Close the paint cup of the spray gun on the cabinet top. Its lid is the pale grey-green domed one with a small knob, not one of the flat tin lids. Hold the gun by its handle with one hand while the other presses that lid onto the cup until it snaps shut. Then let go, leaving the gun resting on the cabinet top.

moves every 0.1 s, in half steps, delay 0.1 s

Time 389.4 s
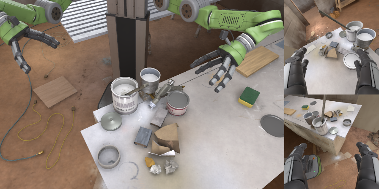C549 R410622400567569474455511412126t518426647i518574647m482574647r482426647e395618476 L557622377428559464481534592126t518574647i518426647m482426647r482574647e559602459

R503502496 L503504496
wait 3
L481504504503496496500t500497500i500503500m500503500r500497500
L456506514506490491500t500492500i500509500m500509500r500491500
R500502498 L428508524511484488500t500488500i500512500m500512500r500488500
L412508531511480484500t500489500i500511500m500511500r500489500
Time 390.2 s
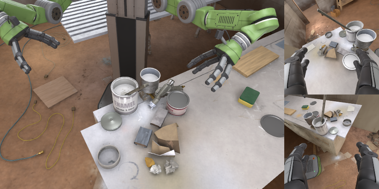C549 R410622400567569474455511412126t518426647i518574647m482574647r482426647e395618476 L552622379432563462478533592120t518568647i518432647m482432647r482568647e551608464

L401510535514478482500t500498501i500504501m500504501r500496501
L397512536514478480500t500488502i500521502m500521502r500479502
Re498498502 L395512536516478481500t500502500i500502500m500502500r500498500e419534547
L395512536516476481500t500501499e424526546
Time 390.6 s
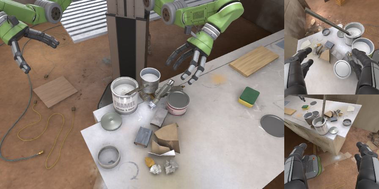C549 R410622400568569474455511412126t518426647i518574647m482574647r482426647e395618476 L532624387448574458467528590093t518557648i518448649m482448649r482552649e535616474

L393512534516476481500t500500499i500501499m500501499r500499499e427518540
L391514527514478480500t500499499i500496499m500496499r500504499e432510533
Re496500501 L388516518514478480500e437510520
L388518510512476480500
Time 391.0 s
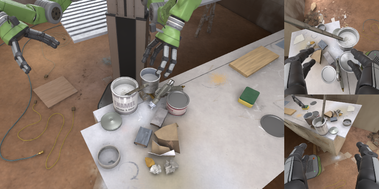C549 R410622400567569474455511412126t518426647i518574647m482574647r482426647e395618476 L510626394467585458456525586097t518558647i518445647m482445647r482555647e521620481

L388520498508474479500
L390524488504472478500
L393526476502472478500
L396532467502472478500
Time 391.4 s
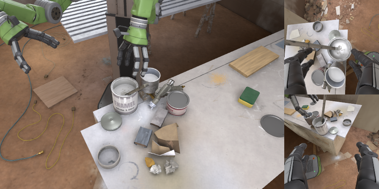C549 R410622400567569474454511412126t518426647i518574647m482574647r482426647e395618476 L487631394489590458444529578101t518559647i518442647m482442647r482558647e508619479

L407544455502474480500
L421560447502476482500
L452574445503480486500
L478582447502486490500
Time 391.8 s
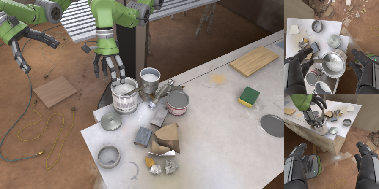C549 R410622400567569474454511412126t518426647i518574647m482574647r482426647e395618476 L469640385510591460435536567101t518559647i518442647m482442647r482558647e495617470

L502578451501490494500
L512566460501492496500
L516552471500494498500
L515540478500496500500
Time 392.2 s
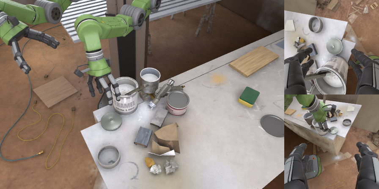C549 R410622400567569474454511412126t518426647i518574647m482574647r482426647e395618476 L469654377518591463432538562101t518559647i518442647m482442647r482558647e493618465

L509522487500498500500
L505510493
hold
hold
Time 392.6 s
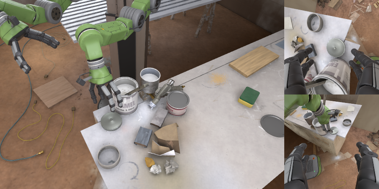C549 R410622400567569474455511412126t518426647i518574647m482574647r482426647e395618476 L470658375518591463431539561101t518559647i518442647m482442647r482558647e493619464

hold
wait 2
L505506497
L505506495
hold
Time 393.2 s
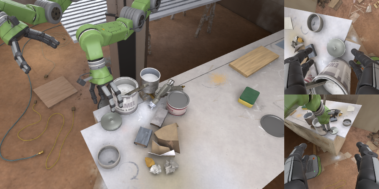C549 R410622400567569474455511412126t518426647i518574647m482574647r482426647e395618476 L471658375518591463431538561101t518559647i518442647m482442647r482558647e493619464

hold
hold
hold
hold
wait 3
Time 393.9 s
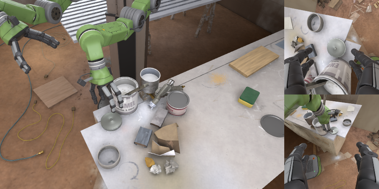C549 R410622400567569474455511412126t518426647i518574647m482574647r482426647e395618476 L471658374518591463431538561101t518559647i518442647m482442647r482558647e493619464

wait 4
L503514495507500504500t500497500
Re496498501 L506526491515498507500t500493501i500506501m500506501r500494501e499492475
L509536485522496513500t500498500i500501500m500501500r500499500
L510544482527496516500t500496500i500505500m500505500r500495500
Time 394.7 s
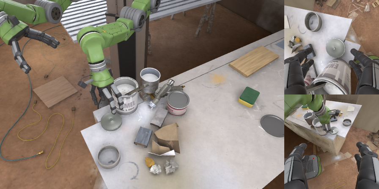C549 R410622400567569474454511412126t518426647i518574647m482574647r482426647e395618476 L471661374516594470429532563095t518555647i518444647m482444647r482556647e494617460

L510546480529496516500t500492500i500512501m500512501r500488501
L510548482529496516500t500502499i500498499m500498499r500501499
L509546484527496516500i500495499m500495499r500505499
L507546487525498515500t500507500
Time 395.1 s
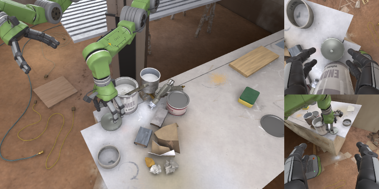C549 R410622400567569474454511412126t518426647i518574647m482574647r482426647e395618476 L472671371506599490425511565088t518552647i518448647m482448647r482551647e495609448

L506546491516498511500
L505546495
L505536497
L503522496t500494500i500503500m500503500r500497500
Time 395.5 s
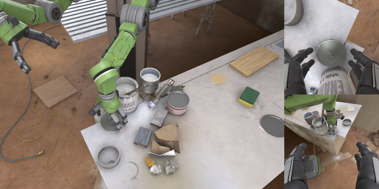C549 R410622400567569474454511412126t518426647i518574647m482574647r482426647e395618476 L473680370500600501424500565098t518557647i518443646m482443646r482557646e496607442

L500514498500500500500i500505500m500505500r500495500
L500514500i500506500m500506500r500494500
Li500506500m500506500r500494500
L502514498i500506501m500506501r500494501
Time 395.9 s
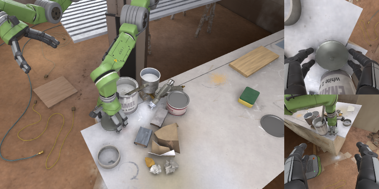C549 R410622401567569474454511412126t518426647i518574647m482574647r482426647e395618476 L473681370500600500424500565090t518552647i518446646m482446646r482555646e496606442

Lt500498500i500506501m500507501r500493501
Li500506501
Lt500497499i500506500
Lt500497500m500506500
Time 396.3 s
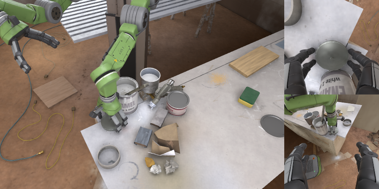C549 R410622400567569474455511412126t518426647i518574647m482574647r482426647e395618476 L473681370500600500424500565086t518551647i518449646m482448646r482553646e496606441

Li500505500
Lt500502500i500501500
Lm500501500
Lt500488500i500520499m500520499r500480500
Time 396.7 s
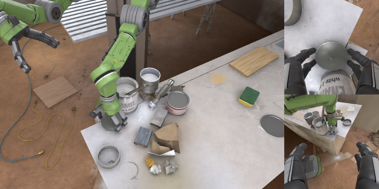C549 R410622400567569474454511412126t518426647i518574647m482574647r482426647e395618476 L473681370500600500424500565084t518550646i518451646m482450646r482553646e496606441

Lt500472497i500540493m500540493r500459494
Lt500462492i500553484m500553484r500445485
Lt500462492m500550485r500449487
L502514500m500550485
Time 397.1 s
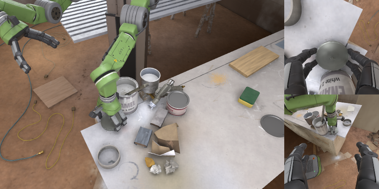C549 R410622400567569474454511412126t518426647i518574647m482574647r482426647e395618476 L473681370500600500424500565077t519548647i518455646m482455646r482547646e496606441

hold
hold
hold
L501504496
hold
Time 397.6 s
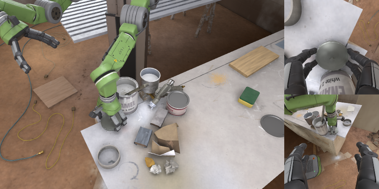C549 R410622400567569474455511412126t518426647i518574647m482574647r482426647e395618476 L473681370500600500424500565076t519547646i518455646m482454646r482547646e496606441

hold
hold
hold
L502502498
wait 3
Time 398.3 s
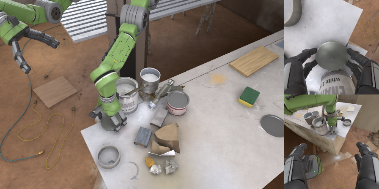C549 R410622400567569474454511412126t518426647i518574647m482574647r482426647e395618476 L473681369500600500424500565076t519547646i518455646m482454646r482547646e496606441

Lt499470495i500542490m500542490r500459492
Lt500488499i500517499m500517499r500484499
Lt500501500i500500501m500500501r500500501
Lt500501500i500499500m500499500r500501500
Lt500501500i500499500m500499500r500501500
Lt500501500i500498500m500498500r500501500
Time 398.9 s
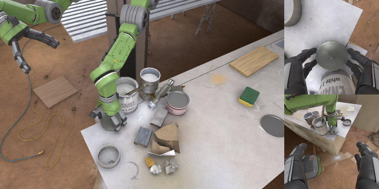C549 R410622400567569474455511412126t518426647i518574647m482574647r482426647e395618476 L473681369500600500424500565082t519550646i518452646m482452646r482550647e496606441

Lt500504500i500495500m500495500r500504500
Lt499504500i500494500m500495500r500505500
Lt499502500i500494500m500497500r500503500
Li500497500r500500499
Lt500499500i500499500r500499500
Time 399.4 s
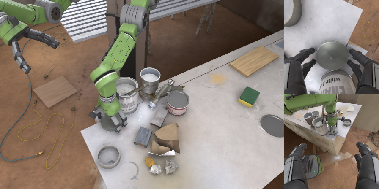C549 R410622400567569474455511412126t518426647i518574647m482574647r482426647e395618476 L473681369500600500424500565091t519553646i518446647m482447647r482553646e496606441

L502508500i500501500
L502514502t500496500i500502500m500502500r500497500
Lt500495500i500505500m500505500r500494500
hold
Lt500497500i500506500m500506500r500494500
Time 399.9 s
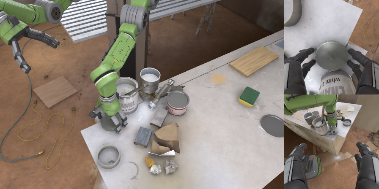C549 R410622400567569474455511412126t518426647i518574647m482574647r482426647e395618476 L473681370500600500424500565086t519549646i518448646m482448646r482552646e496606441

L504514501i500506500m500506500r500494500
Lm500506501r500493501
Lt500503501i500506501m500502501r500493501
Li500501501
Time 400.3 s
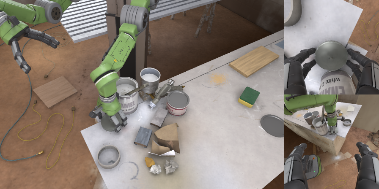C549 R410622400567569474455511412126t518426647i518574647m482574647r482426647e395618476 L473681370500600500424500565082t519549646i518451646m482450646r482550646e496606441

Lt500502500m500501500
Lt500495499i500508500m500508500r500492500
Lt500480498i500529497m500529497r500472497
Lt500467495i500547489m500546490r500453489
Lt500463492i500553484m500552485r500447484
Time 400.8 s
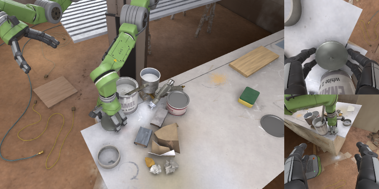C549 R410622400567569474455511412126t518426647i518574647m482574647r482426647e395618476 L473681370500600500424500565078t519547646i518453646m482453646r482547646e496606442

hold
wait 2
Lm500552485
hold
hold
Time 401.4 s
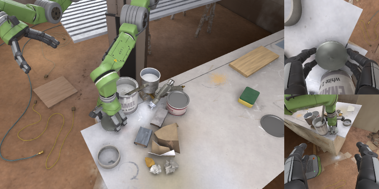C549 R410622400567569474455511412126t518426647i518574647m482574647r482426647e395618476 L473681370500600500424500565076t519546646i518454646m482453646r482546646e496606441

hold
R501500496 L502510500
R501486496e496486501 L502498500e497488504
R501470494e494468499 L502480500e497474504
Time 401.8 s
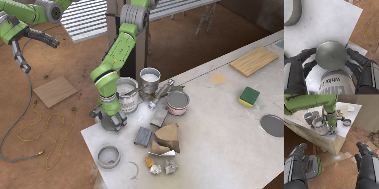C549 R410622400567569474454511412126t518426647i518574647m482574647r482426647e395617476 L473681370500600500424500565076t519546646i518453646m482453646r482546646e496606442

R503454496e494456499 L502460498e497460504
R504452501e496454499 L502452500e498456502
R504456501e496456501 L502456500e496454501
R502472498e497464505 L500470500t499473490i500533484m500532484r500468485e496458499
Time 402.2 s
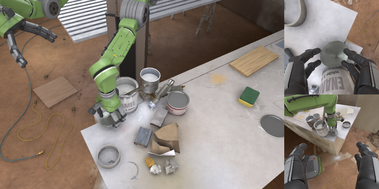C549 R410612400568569474455511412126t518426647i518574647m482574647r482426647e395608476 L473673370500600500424500565006t519516640i518494636m482493637r482506636e496597442

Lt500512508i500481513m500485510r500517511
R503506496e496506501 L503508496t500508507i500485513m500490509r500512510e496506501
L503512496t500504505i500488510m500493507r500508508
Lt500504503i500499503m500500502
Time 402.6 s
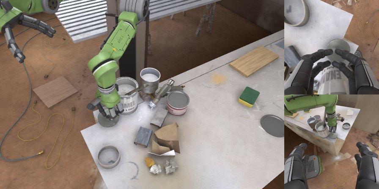C549 R410610400567569474454511412126t518426647i518574647m482574647r482426647e395608476 L473671370500600500424500565016t518520646i518488645m482485645r482515645e496596442

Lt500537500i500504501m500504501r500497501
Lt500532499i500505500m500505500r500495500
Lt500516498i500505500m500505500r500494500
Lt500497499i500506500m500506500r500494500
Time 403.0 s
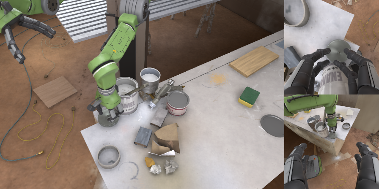C549 R410610400567569474455511412126t518426647i518574647m482574647r482426647e395607476 L473671370500600500424500565042t518549648i518491647m482489647r482511647e496596442

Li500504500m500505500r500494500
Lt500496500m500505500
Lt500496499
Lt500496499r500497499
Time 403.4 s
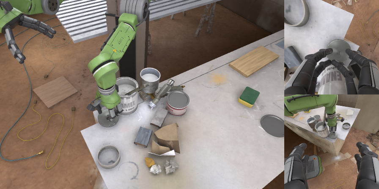C549 R410610400567569474455511412126t518426647i518574647m482574647r482426647e395607476 L473671370500600500424500565031t518543647i518496647m482493647r482507648e496596442

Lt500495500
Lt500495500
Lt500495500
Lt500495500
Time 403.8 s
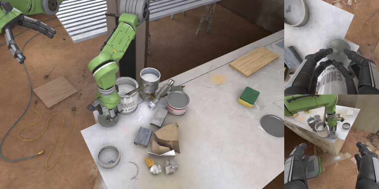C549 R410610400567569474455511412126t518426647i518574647m482574647r482426647e395607476 L473671370500600500424500565025t518537647i518496647m482493648r482507648e496596442

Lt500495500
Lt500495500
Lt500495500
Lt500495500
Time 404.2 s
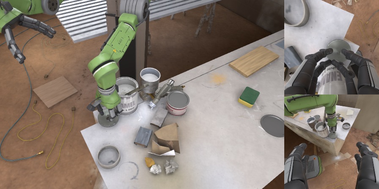C549 R410610400567569474455511412126t518426647i518574647m482574647r482426647e395607476 L473671370500600500424500565019t518531647i518496647m482493648r482507648e496596442

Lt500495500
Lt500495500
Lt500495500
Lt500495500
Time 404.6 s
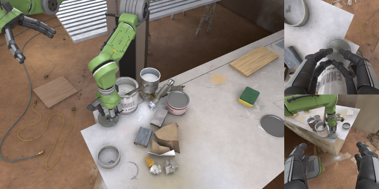C549 R410610400567569474455511412126t518426647i518574647m482574647r482426647e395607476 L473671370500600500424500565013t518524647i518496647m482493648r482507648e496596442

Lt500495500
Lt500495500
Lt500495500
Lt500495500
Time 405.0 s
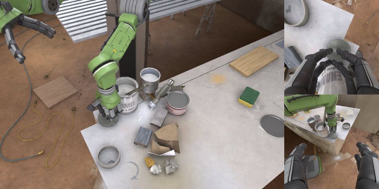C549 R410610400567569474455511412126t518426647i518574647m482574647r482426647e395607476 L473671370500600500424500565006t518518647i518496647m482493648r482507648e496596442

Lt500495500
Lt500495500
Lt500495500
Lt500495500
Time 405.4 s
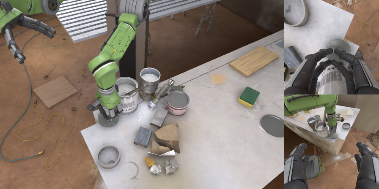C549 R410610400567569474455511412126t518426647i518574647m482574647r482426647e395607476 L473671370500600500424500565000t518512647i518496647m482493648r482507648e496596442

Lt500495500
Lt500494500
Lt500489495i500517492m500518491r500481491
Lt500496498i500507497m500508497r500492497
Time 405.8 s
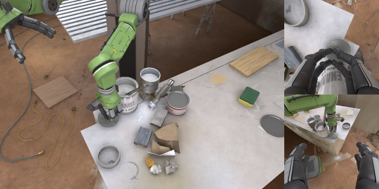C549 R410610400567569474455511412126t518426647i518574647m482574647r482426647e395607476 L473671370500600500424500565000t518507648i518494647m482494648r482507648e496596442

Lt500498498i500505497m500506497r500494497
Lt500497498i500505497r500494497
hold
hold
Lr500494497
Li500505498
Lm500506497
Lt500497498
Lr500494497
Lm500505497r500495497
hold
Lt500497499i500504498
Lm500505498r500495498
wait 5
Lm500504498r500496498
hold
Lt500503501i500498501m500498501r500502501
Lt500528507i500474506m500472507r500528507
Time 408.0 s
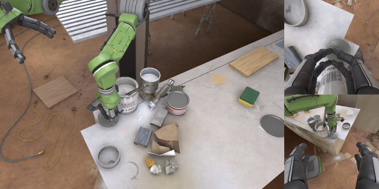C549 R410610400567569474455511412126t518426647i518574647m482574647r482426647e395607476 L473671370500600500424500565000t518508646i518495646m482494646r482506646e496596442

Lt500553505i500449506m500446505r500554505
Lt500558498i500443501m500440499r500560499
Lt500535495i500460497m500460495r500540495
Lt500518494i500473493m500477493r500523493
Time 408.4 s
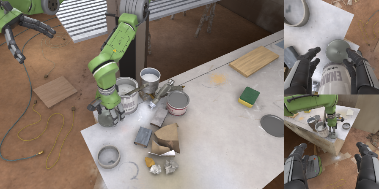C549 R410610400567569474455511412126t518426647i518574647m482574647r482426647e395607476 L473671370500600500424500565104t518564651i518444653m482440652r482561652e496596442

Lt500508497i500486495m500490496r500510496
Lm500495498r500505498
hold
hold
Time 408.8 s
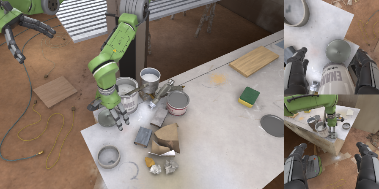C549 R410610400567569474455511412126t518426647i518574647m482574647r482426647e395607476 L473671370500600500424500565126t518576646i518426647m482425647r482575647e496596442

Lt500498500
L500504500t500494500i500505500m500505500r500495500
L497508504500502500500t500489500i500510500m500511500r500489500
L492514509t500488500i500512500m500512500r500488500
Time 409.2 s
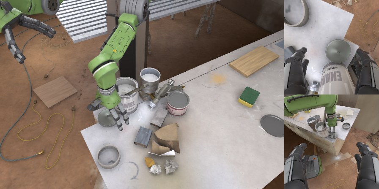C549 R410610400567569474455511412126t518426647i518574647m482574647r482426647e395607476 L473671370500600500424500565123t518570647i518431647m482431647r482569647e496596442

L489518514500504500500t500490500i500511499m500511499r500490499
L487522514500504500500t500493500i500504499m500504499r500496499
L489526512500504500500t500495500i500504500m500504500r500496500
L492526509t500503501i500506501m500506501r500494501
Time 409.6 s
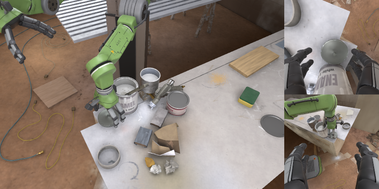C549 R410610400567569474455511412126t518426647i518574647m482574647r482426647e395607476 L470675373500600500426500567102t518558647i518440646m482440646r482560646e495599444

L497526505t500506500i500501500m500501500r500499500
L498524502t500499500i500501500m500501500r500499500
L500522500t500493500i500508500m500508500r500492500
L500518500t500498500i500500499m500500499r500500499
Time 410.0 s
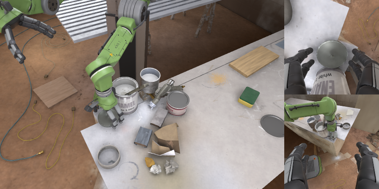C549 R410610400567569474454511412126t518426647i518574647m482574647r482426647e395607476 L469679374500600500426500567098t518558647i518445647m482445647r482556647e494601445

Lt500499500i500498500m500498500r500501500
L502506498t500497500i500502500m500502500r500498500
Lt500495499i500505500m500505500r500495500
L502506498t500495500i500505500m500505500
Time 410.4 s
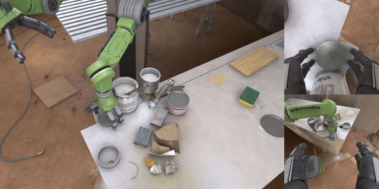C549 R410610400567569474455511412126t518426647i518574647m482574647r482426647e395607476 L469681374500600500426500567091t518555647i518447647m482448647r482553647e494601445

Lt500495500i500505500m500505500r500495500
Lt500497500i500505500m500505500r500495500
Lt500498500i500505500m500505500r500495500
Lt500498500i500505500m500505500r500495500
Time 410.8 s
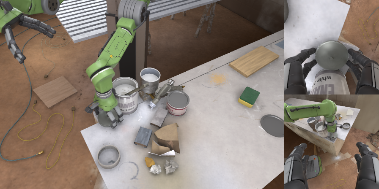C549 R410610400567569474455511412126t518426647i518574647m482574647r482426647e395607476 L469681374500600500426500567082t518550647i518452646m482452646r482549646e494601445

Lt500497500i500501500m500501500r500499500
Lt500500499i500502500m500502500r500498500
Lt500491500i500515500m500515500r500485500
Lt500483499i500527497m500527497r500473497
Lt500477498i500534494m500534494r500465495
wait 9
L501484496
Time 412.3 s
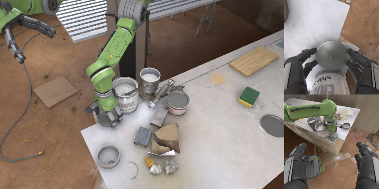C549 R410610400567569474455511412126t518426647i518574647m482574647r482426647e395607476 L469681374500600500426500567078t519548646i518454646m482454646r482547646e494601445

L497458493
L496426491
L497410495
L499398496
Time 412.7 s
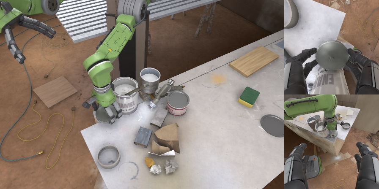C549 R410610400568569474455511412126t518426647i518574647m482574647r482426647e395607476 L468668373500600500426500567078t519548646i518454646m482454646r482547646e494597445

L500394498e496458501
L504392501e496468499
L509394506500500500500
L519412526492500500500
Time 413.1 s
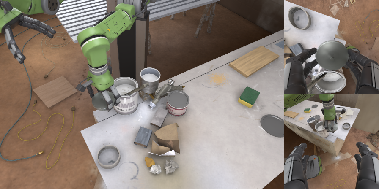C549 R410610400568569474455511412126t518426647i518574647m482574647r482426647e395607476 L468646374500600499426501567078t519548646i518454646m482454646r482547646e495590446

L531434551484500501500
L542462567477502502500
Re495498503 L549478571475502501500e533570600
L557492573477502502500
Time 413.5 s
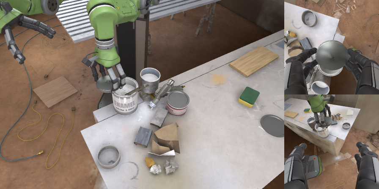C549 R410610400568569474455511412126t518426647i518574647m482574647r482426647e395607476 L475635386499598482427511567078t519548646i518454646m482454646r482547646e501600465

L570500569481502502500
L584504562
R501504494 L596510552510502500500e538510544
L598510540524504501500e533492511
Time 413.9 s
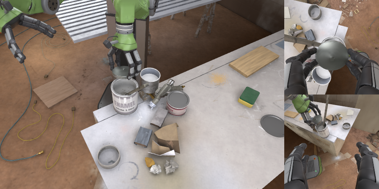C549 R410610400568569474455511412126t518426647i518574647m482574647r482426647e395607476 L491635399497597475427515567078t519548646i518454646m482454646r482547646e510608481

Re497500504 L596512529531504500500e529482496
Re495504503 L587512524527502499500e526476493
L576512519522502500500
L560508516518502500500
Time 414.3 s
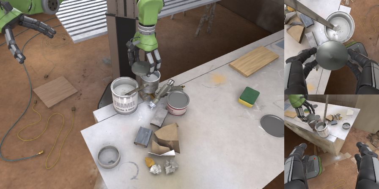C549 R410610400567569474455511412126t518426647i518574647m482574647r482426647e395607476 L508637406496600493429502570078t519548646i518454646m482454646r482547646e516605480

L543506511512502500500
L527504505508500500500
hold
hold
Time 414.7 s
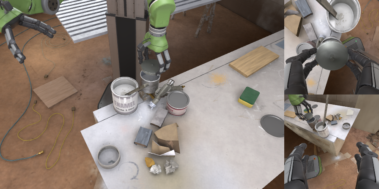C549 R410610400567569474454511412126t518426647i518574647m482574647r482426647e395607476 L515637408495600499430498571078t519548646i518454646m482454646r482547646e518602480

hold
hold
hold
L499514494
L498524491
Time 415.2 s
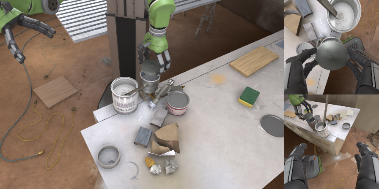C549 R410610400567569474455511412126t518426647i518574647m482574647r482426647e395607476 L514637408496600499429498571078t519548646i518454646m482454646r482547646e518602479

L496530491
L498528491
L497524493
L499520494
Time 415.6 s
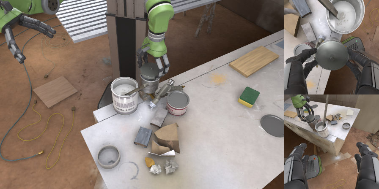C549 R410610400567569474454511412126t518426647i518574647m482574647r482426647e395607476 L513642406496600499429498571078t519548646i518454646m482454646r482547646e517606479

L501518496
L503516496
L502516498
L500512498
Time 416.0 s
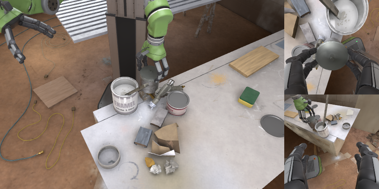C549 R410610400567569474454511412126t518426647i518574647m482574647r482426647e395607476 L513646406496600499429498571078t519548646i518454646m482454646r482547646e517608479

L500510498
hold
L503506496
hold
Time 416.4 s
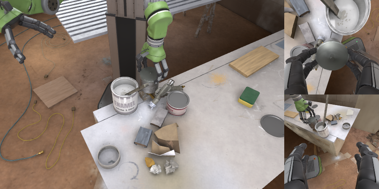C549 R410610400567569474455511412126t518426647i518574647m482574647r482426647e395607476 L513647406496600499429498571078t519548646i518454646m482454646r482547646e517609479

hold
hold
R519502496497496505500t500503500i500498500m500498500r500502500 Lt500483499i501525497m501524497r501474497
R539502498491492513500t500508500i500492500m500492500r500508500 Lt500494500i500508500m500508500r500491500
R561502500486488518500t500512500i500488500m500488500r500512500 Lt500501500i500499500m500499500r500501500
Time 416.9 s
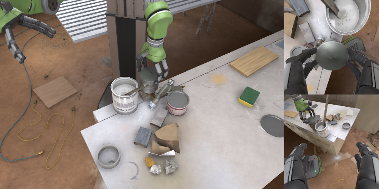C549 R412610400566570474456509411126t518428647i518572647m482572647r482428647e397608476 L513647406496600499429498571078t519548646i518454646m482454646r482548646e517609479

R577502501483486523500t500510500i500489500m500489500r500511500 L503502496t500501500i500499500m500499500r500501500
R590502500483484525500t500508500i500489500m500489500r500511500 L502486498498500502500t500502500i500499500m500499500r500501500
R596502501482482527500t500505500i500489500m500489500r500511500 L506468499494502501500t500502500i500498500m500498500r500502500
R602504502482480527500t500505500i500489500m500489500r500511500 L519452508487502502500t500505500i500494500m500494500r500505500e504492521
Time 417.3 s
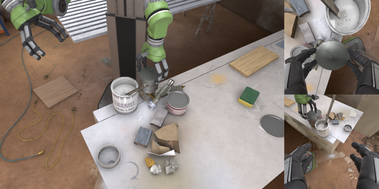C549 R427610401557577471465491407100t518441647i518557647m482557647r482443647e409610477 L513645406495600498430498571083t519551646i518452646m482452646r482550646e517607480

R603506504482478527500t500506500i500489500m500489500r500511500 L535450517484502501500t500505500i500492500m500492500r500507500e507502534
R606508503485478525500t500507500i500489500m500489500r500511500e536502505 L555466529477504502500t500503500i500494500m500494500r500504500e514528552
R604508502485478525500t500508500i500489500m500489500r500511500 L568486538473506503500t500492500i500504500m500504500r500495500
R606510503484478527500t500508500i500496500m500496500r500504500 L577504544471506504500t500486500i500512500m500512500r500488500
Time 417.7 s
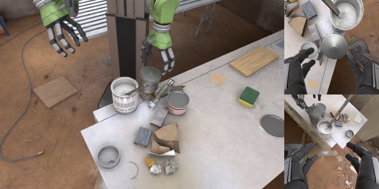C549 R448611402547583470483475405079t518449647i518544647m482544647r482456647e422611477 L521636411494598484431508572094t519555647i518445647m482445646r482555646e520613489

R604510502484478527500t500509500i500496500m500496500r500504500 L579510542471506502500t500486500i500512500m500513500r500487500
R604514500487476526500t500509500 L576524540473504501500t500493500i500512500m500512500r500487500
R604516500487476524500t500501500i500492499m500492499r500508499 L571534535477504502500i500505500m500505500r500495500
R606518501487474524500t500512498i500476495m500476495r500524495 L562544529482504500500t500498500i500505500m500505500r500495500
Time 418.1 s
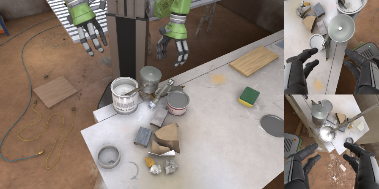C549 R469613403535588468505464407063t518460647i518539647m482539647r482461647e436610478 L537638420491593464434522572066t519541647i518459647m482459646r482541646e522624503

R608520501489474522500t500503499i500497499m500497499r500503499 L553550523484504501500t500497500i500504500m500504500r500496500
R610520502489474522500t500501500i500507501m500507501r500493501 L544548517488502500500t500495500
R607522503490474520500 L535542511490500500500t500494499i500508499m500508499r500492499
R604524502490474518500 L525530507494500501500t500498500i500501500m500501500r500499500
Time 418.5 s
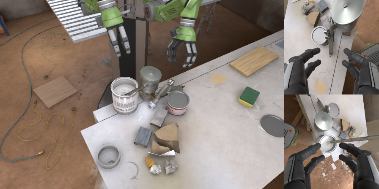C549 R490617404526590466528459413055t518463646i518534646m482534646r482466646e450607479 L547647424490588454435529570058t519537647i518463647m482464646r482536646e520632509

R596524501491476516500 L517522505496502499500
R584520500493478515500 L510514502498502500500
R569516502494480511500
R551514500495486507500
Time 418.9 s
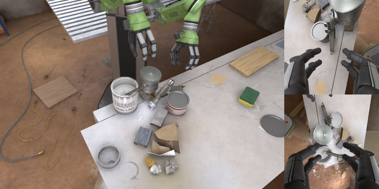C549 R509621405521592466547460421060t518462647i518538647m482538647r482462647e460604480 L550651425489587451436531570056t519536647i518464646m482465646r482535646e519633511

R533512498497490505500
R519506498
hold
hold
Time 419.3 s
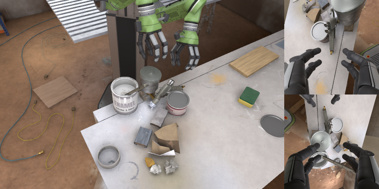C549 R515623405520592465553460425060t518462647i518538647m482538647r482462647e463603480 L549651425489587451436531570056t519536647i518464646m482464646r482536646e519633511

hold
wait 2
R503504495
R504506491
hold
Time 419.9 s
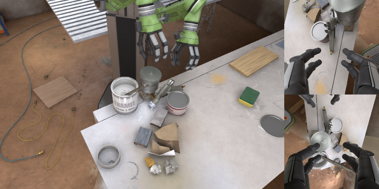C549 R515623405520591465553460425060t518462647i518538647m482538647r482462647e463603480 L549650425489587451436531570056t519536647i518464646m482464646r482536646e519633511

hold
hold
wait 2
R505508493 L500518488t500497500i500503500m500503500r500497500
R508516489 L498536477500498500500t500495500i500505500m500505500r500495500
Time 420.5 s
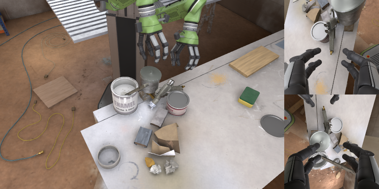C549 R515623405520591465553460425060t518462647i518538647m482538647r482462647e463603480 L549651425489587451436531570056t519536647i518464646m482464646r482536646e519634511

R509522485 L496552469t500495500
R509524484 L495562462t500495500i500505500m500505500r500495500
R510526482 L493564462t500499500i500501500m500501500r500499500
R511526484 L495562464t500491498i500513497m500513497r500487497
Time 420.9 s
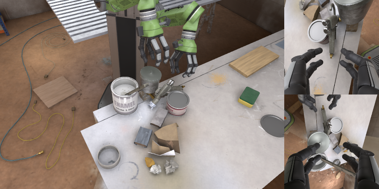C549 R516627402520592465553460425060t518462647i518538647m482538647r482462647e463603479 L548661419489587452435531570044t519530647i518469647m482470646r482530646e520637509

R509528485 L496552471t500498500i500502500m500502500r500498500
R509526487498498498500 L497544475t500493498i500509498m500509498r500491498
R506524491 L497532483t500502501i500497502m500497502r500504502
R503522495500500500500 L498520487t500499501i500501501m500500501r500500501
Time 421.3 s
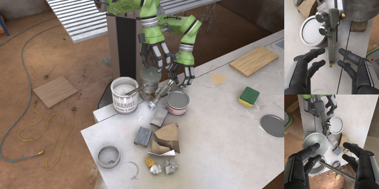C549 R518632400521591465553459426060t518462647i518538647m482538647r482462647e463604479 L547671413489587451435531570031t519524645i518477645m482477645r482523645e520639508

R501520496 L502512492t500498501i500502501m500502501r500498501
R501516496 L501508494t500496500i500505500m500504500
R501512496 Lt500495500i500505500m500505500r500496500
R503510496 Lt500495500i500505500m500504500r500496500
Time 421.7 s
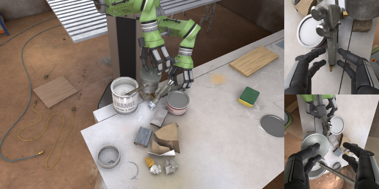C549 R518635400521591465553459426060t518462647i518538647m482538647r482462647e463606479 L547673412490587451435531569028t519522646i518479646m482478646r482522646e520639508

Lt500495500i500505500m500504500r500496500
R503504496 Lt500495500i500505500m500505500r500496500
Lt500501500i500500499m500505500r500496500
Lt500493497i500510496m500509497r500491497
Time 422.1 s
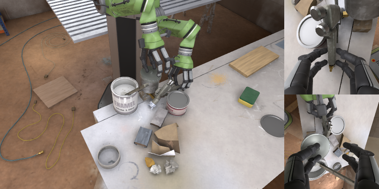C549 R518636400521591465553459426060t518462647i518538647m482538647r482462647e463606479 L547673413490587451435531569022t519519647i518482647m482482647r482518647e520639508

Lt500480491i500528487m500526487r500474488
Lt500470484i500541475m500540475r500460476
Lt500468482i500544471m500543471r500458472
L503502496i500543472m500542472r500459473
hold
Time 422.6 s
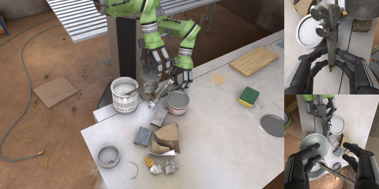C549 R518636400521591465553459426060t518462647i518538647m482538647r482462647e463606479 L547673413489587451435531570016t519516645i518484646m482484646r482516645e520639508

hold
R503508496
R504512499
R504516501 L503502496498498500500
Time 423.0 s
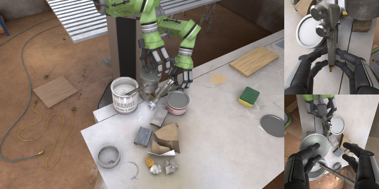C549 R518636400521591465553459426060t518462647i518538647m482538647r482462647e463606479 L547673412489587452436531570016t519516645i518484646m482484646r482516645e520639508

R504514499
R503512496
R503510496
R498508498
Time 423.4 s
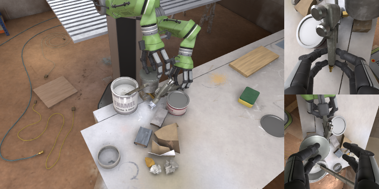C549 R518638400521591465553459426060t518462647i518538647m482538647r482462647e463607480 L547673413489587451435531570016t519516645i518484646m482484646r482516645e520639508

R496506497
R495506497
R496506497
R497508495
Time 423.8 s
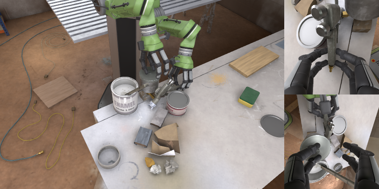C549 R517639401521591465553459426059t519463647i518538647m482538647r482463647e462608480 L547673413489586451435531570016t519516645i518484646m482484646r482516645e520639508

hold
Rt500498500
Rt500497500r500498500
hold
Rt500496500
hold
Rr500498500
Rt499496501r500498500
R503508496
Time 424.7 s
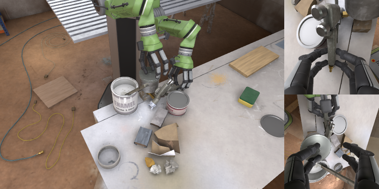C549 R517639401521591465553459425059t518463646i518538647m482538647r482462646e462608480 L547673413489587451435531570016t519516645i518484646m482484646r482516645e520639508

R503512496r500498500
R501516496r500498500
R501518496
R501522494t500495501
R501524494
R501526494
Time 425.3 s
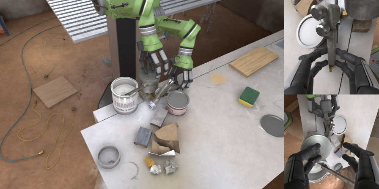C549 R517639401521591465553459426058t518464646i518538647m482538647r482463646e462608480 L547673413489587451435531570016t519516645i518484646m482484646r482516645e520639508

R501528494t500493501r500496501 Lt499470484m500542471
hold
Rt501492501
Rt501491502
Rr500494502
Rt501490502
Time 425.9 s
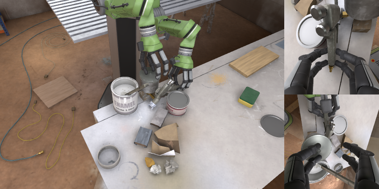C549 R517639400521591465553460425057t518464646i518538647m482538647r482463646e462608479 L547673413489587451435531570016t518516645i518484646m482484646r482516645e520639508

R501526496t501488501i500502500m500502500r500492501 Lt500477488i500534481m500534480r500468482
R503516496t501484501i500505500m500505500r500488501 Lt500492497i500513495m500513495r500488495
R503500496t501483500r500487500 Lt500501500i500500501m500500501r500500501
R503478496t501483500r500488500 Lt500501500i500499500m500499500r500501500
R500460500t500487499i500503500m500503500r500490499 Lt500501500i500498500m500498500r500501500
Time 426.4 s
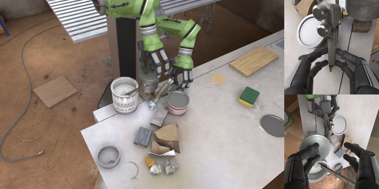C549 R517638401520592466553460425073t519453647i518542647m482542647r482455647e462607479 L547673412489586451435531569019t518519646i518483647m482482647r482518646e520639508

R494442509i500508500m500508500r500494499 Li500498499m500499499r500501499
R487444522t499498500i500512500m500512500r500495500 L500500502t500501499m500499499r500501499
R479454533t499501500r500497500 L502484509t500508500i500492500m500492500r500508500
R471466541 L506466520t500504501i500495500m500495500r500504501
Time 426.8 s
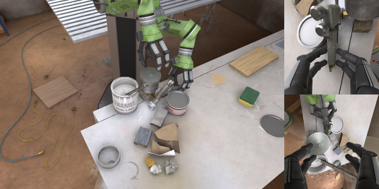C549 R515627404521591465553459426091t519444646i518551647m482551647r482446646e462606481 L547673413489586451435532569024t518520645i518480646m482480646r482519645e520639509

R467474544 L508446532t500508501i500491500m500491500r500508501
R466476546 L508434542t500507501i500492500m500492500r500508501
R469478545 L507430548t500507500r500508500
R471480541 L506434550r500505500
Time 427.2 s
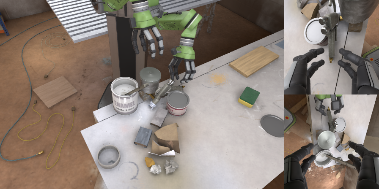C549 R508621414521591464553458426093t518445646i518554647m482554647r482446646e458609486 L548660420490586450435532569044t518529647i518470646m482470646r482528647e518636512

R475484534 L505442548
R478488526 L504452542
R484492519 L502466529
R489494514 L502476519
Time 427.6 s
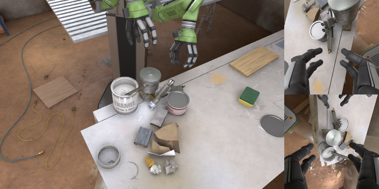C549 R502617421521591464553459426093t518445646i518554647m482554647r482446646e455610490 L548648430490586450435532569048t518532646i518468646m482468646r482532646e516632515

L502488509
R500502500
hold
hold
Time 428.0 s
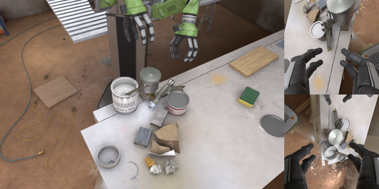C549 R501616423521591465553459426093t518445646i518554647m482554647r482446646e454610491 L548646433490586451435532569048t518532646i518468646m482468646r482532646e516631515

hold
hold
hold
hold
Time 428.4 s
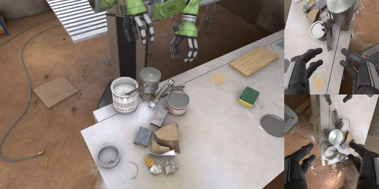C549 R501616423521591465553459426093t518445646i518554647m482554647r482446646e455610491 L548646433490586451435532569048t518532646i518468646m482468646r482532646e516631515

hold
hold
hold
hold
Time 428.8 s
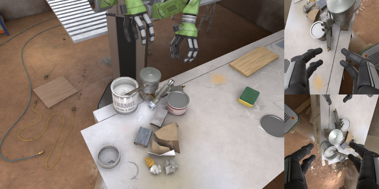C549 R501616423521591465553459426093t518445646i518554647m482554647r482446646e455610491 L548646433490586451435532569048t518532646i518468646m482468646r482532646e516631515

hold
hold
hold
hold
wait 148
done
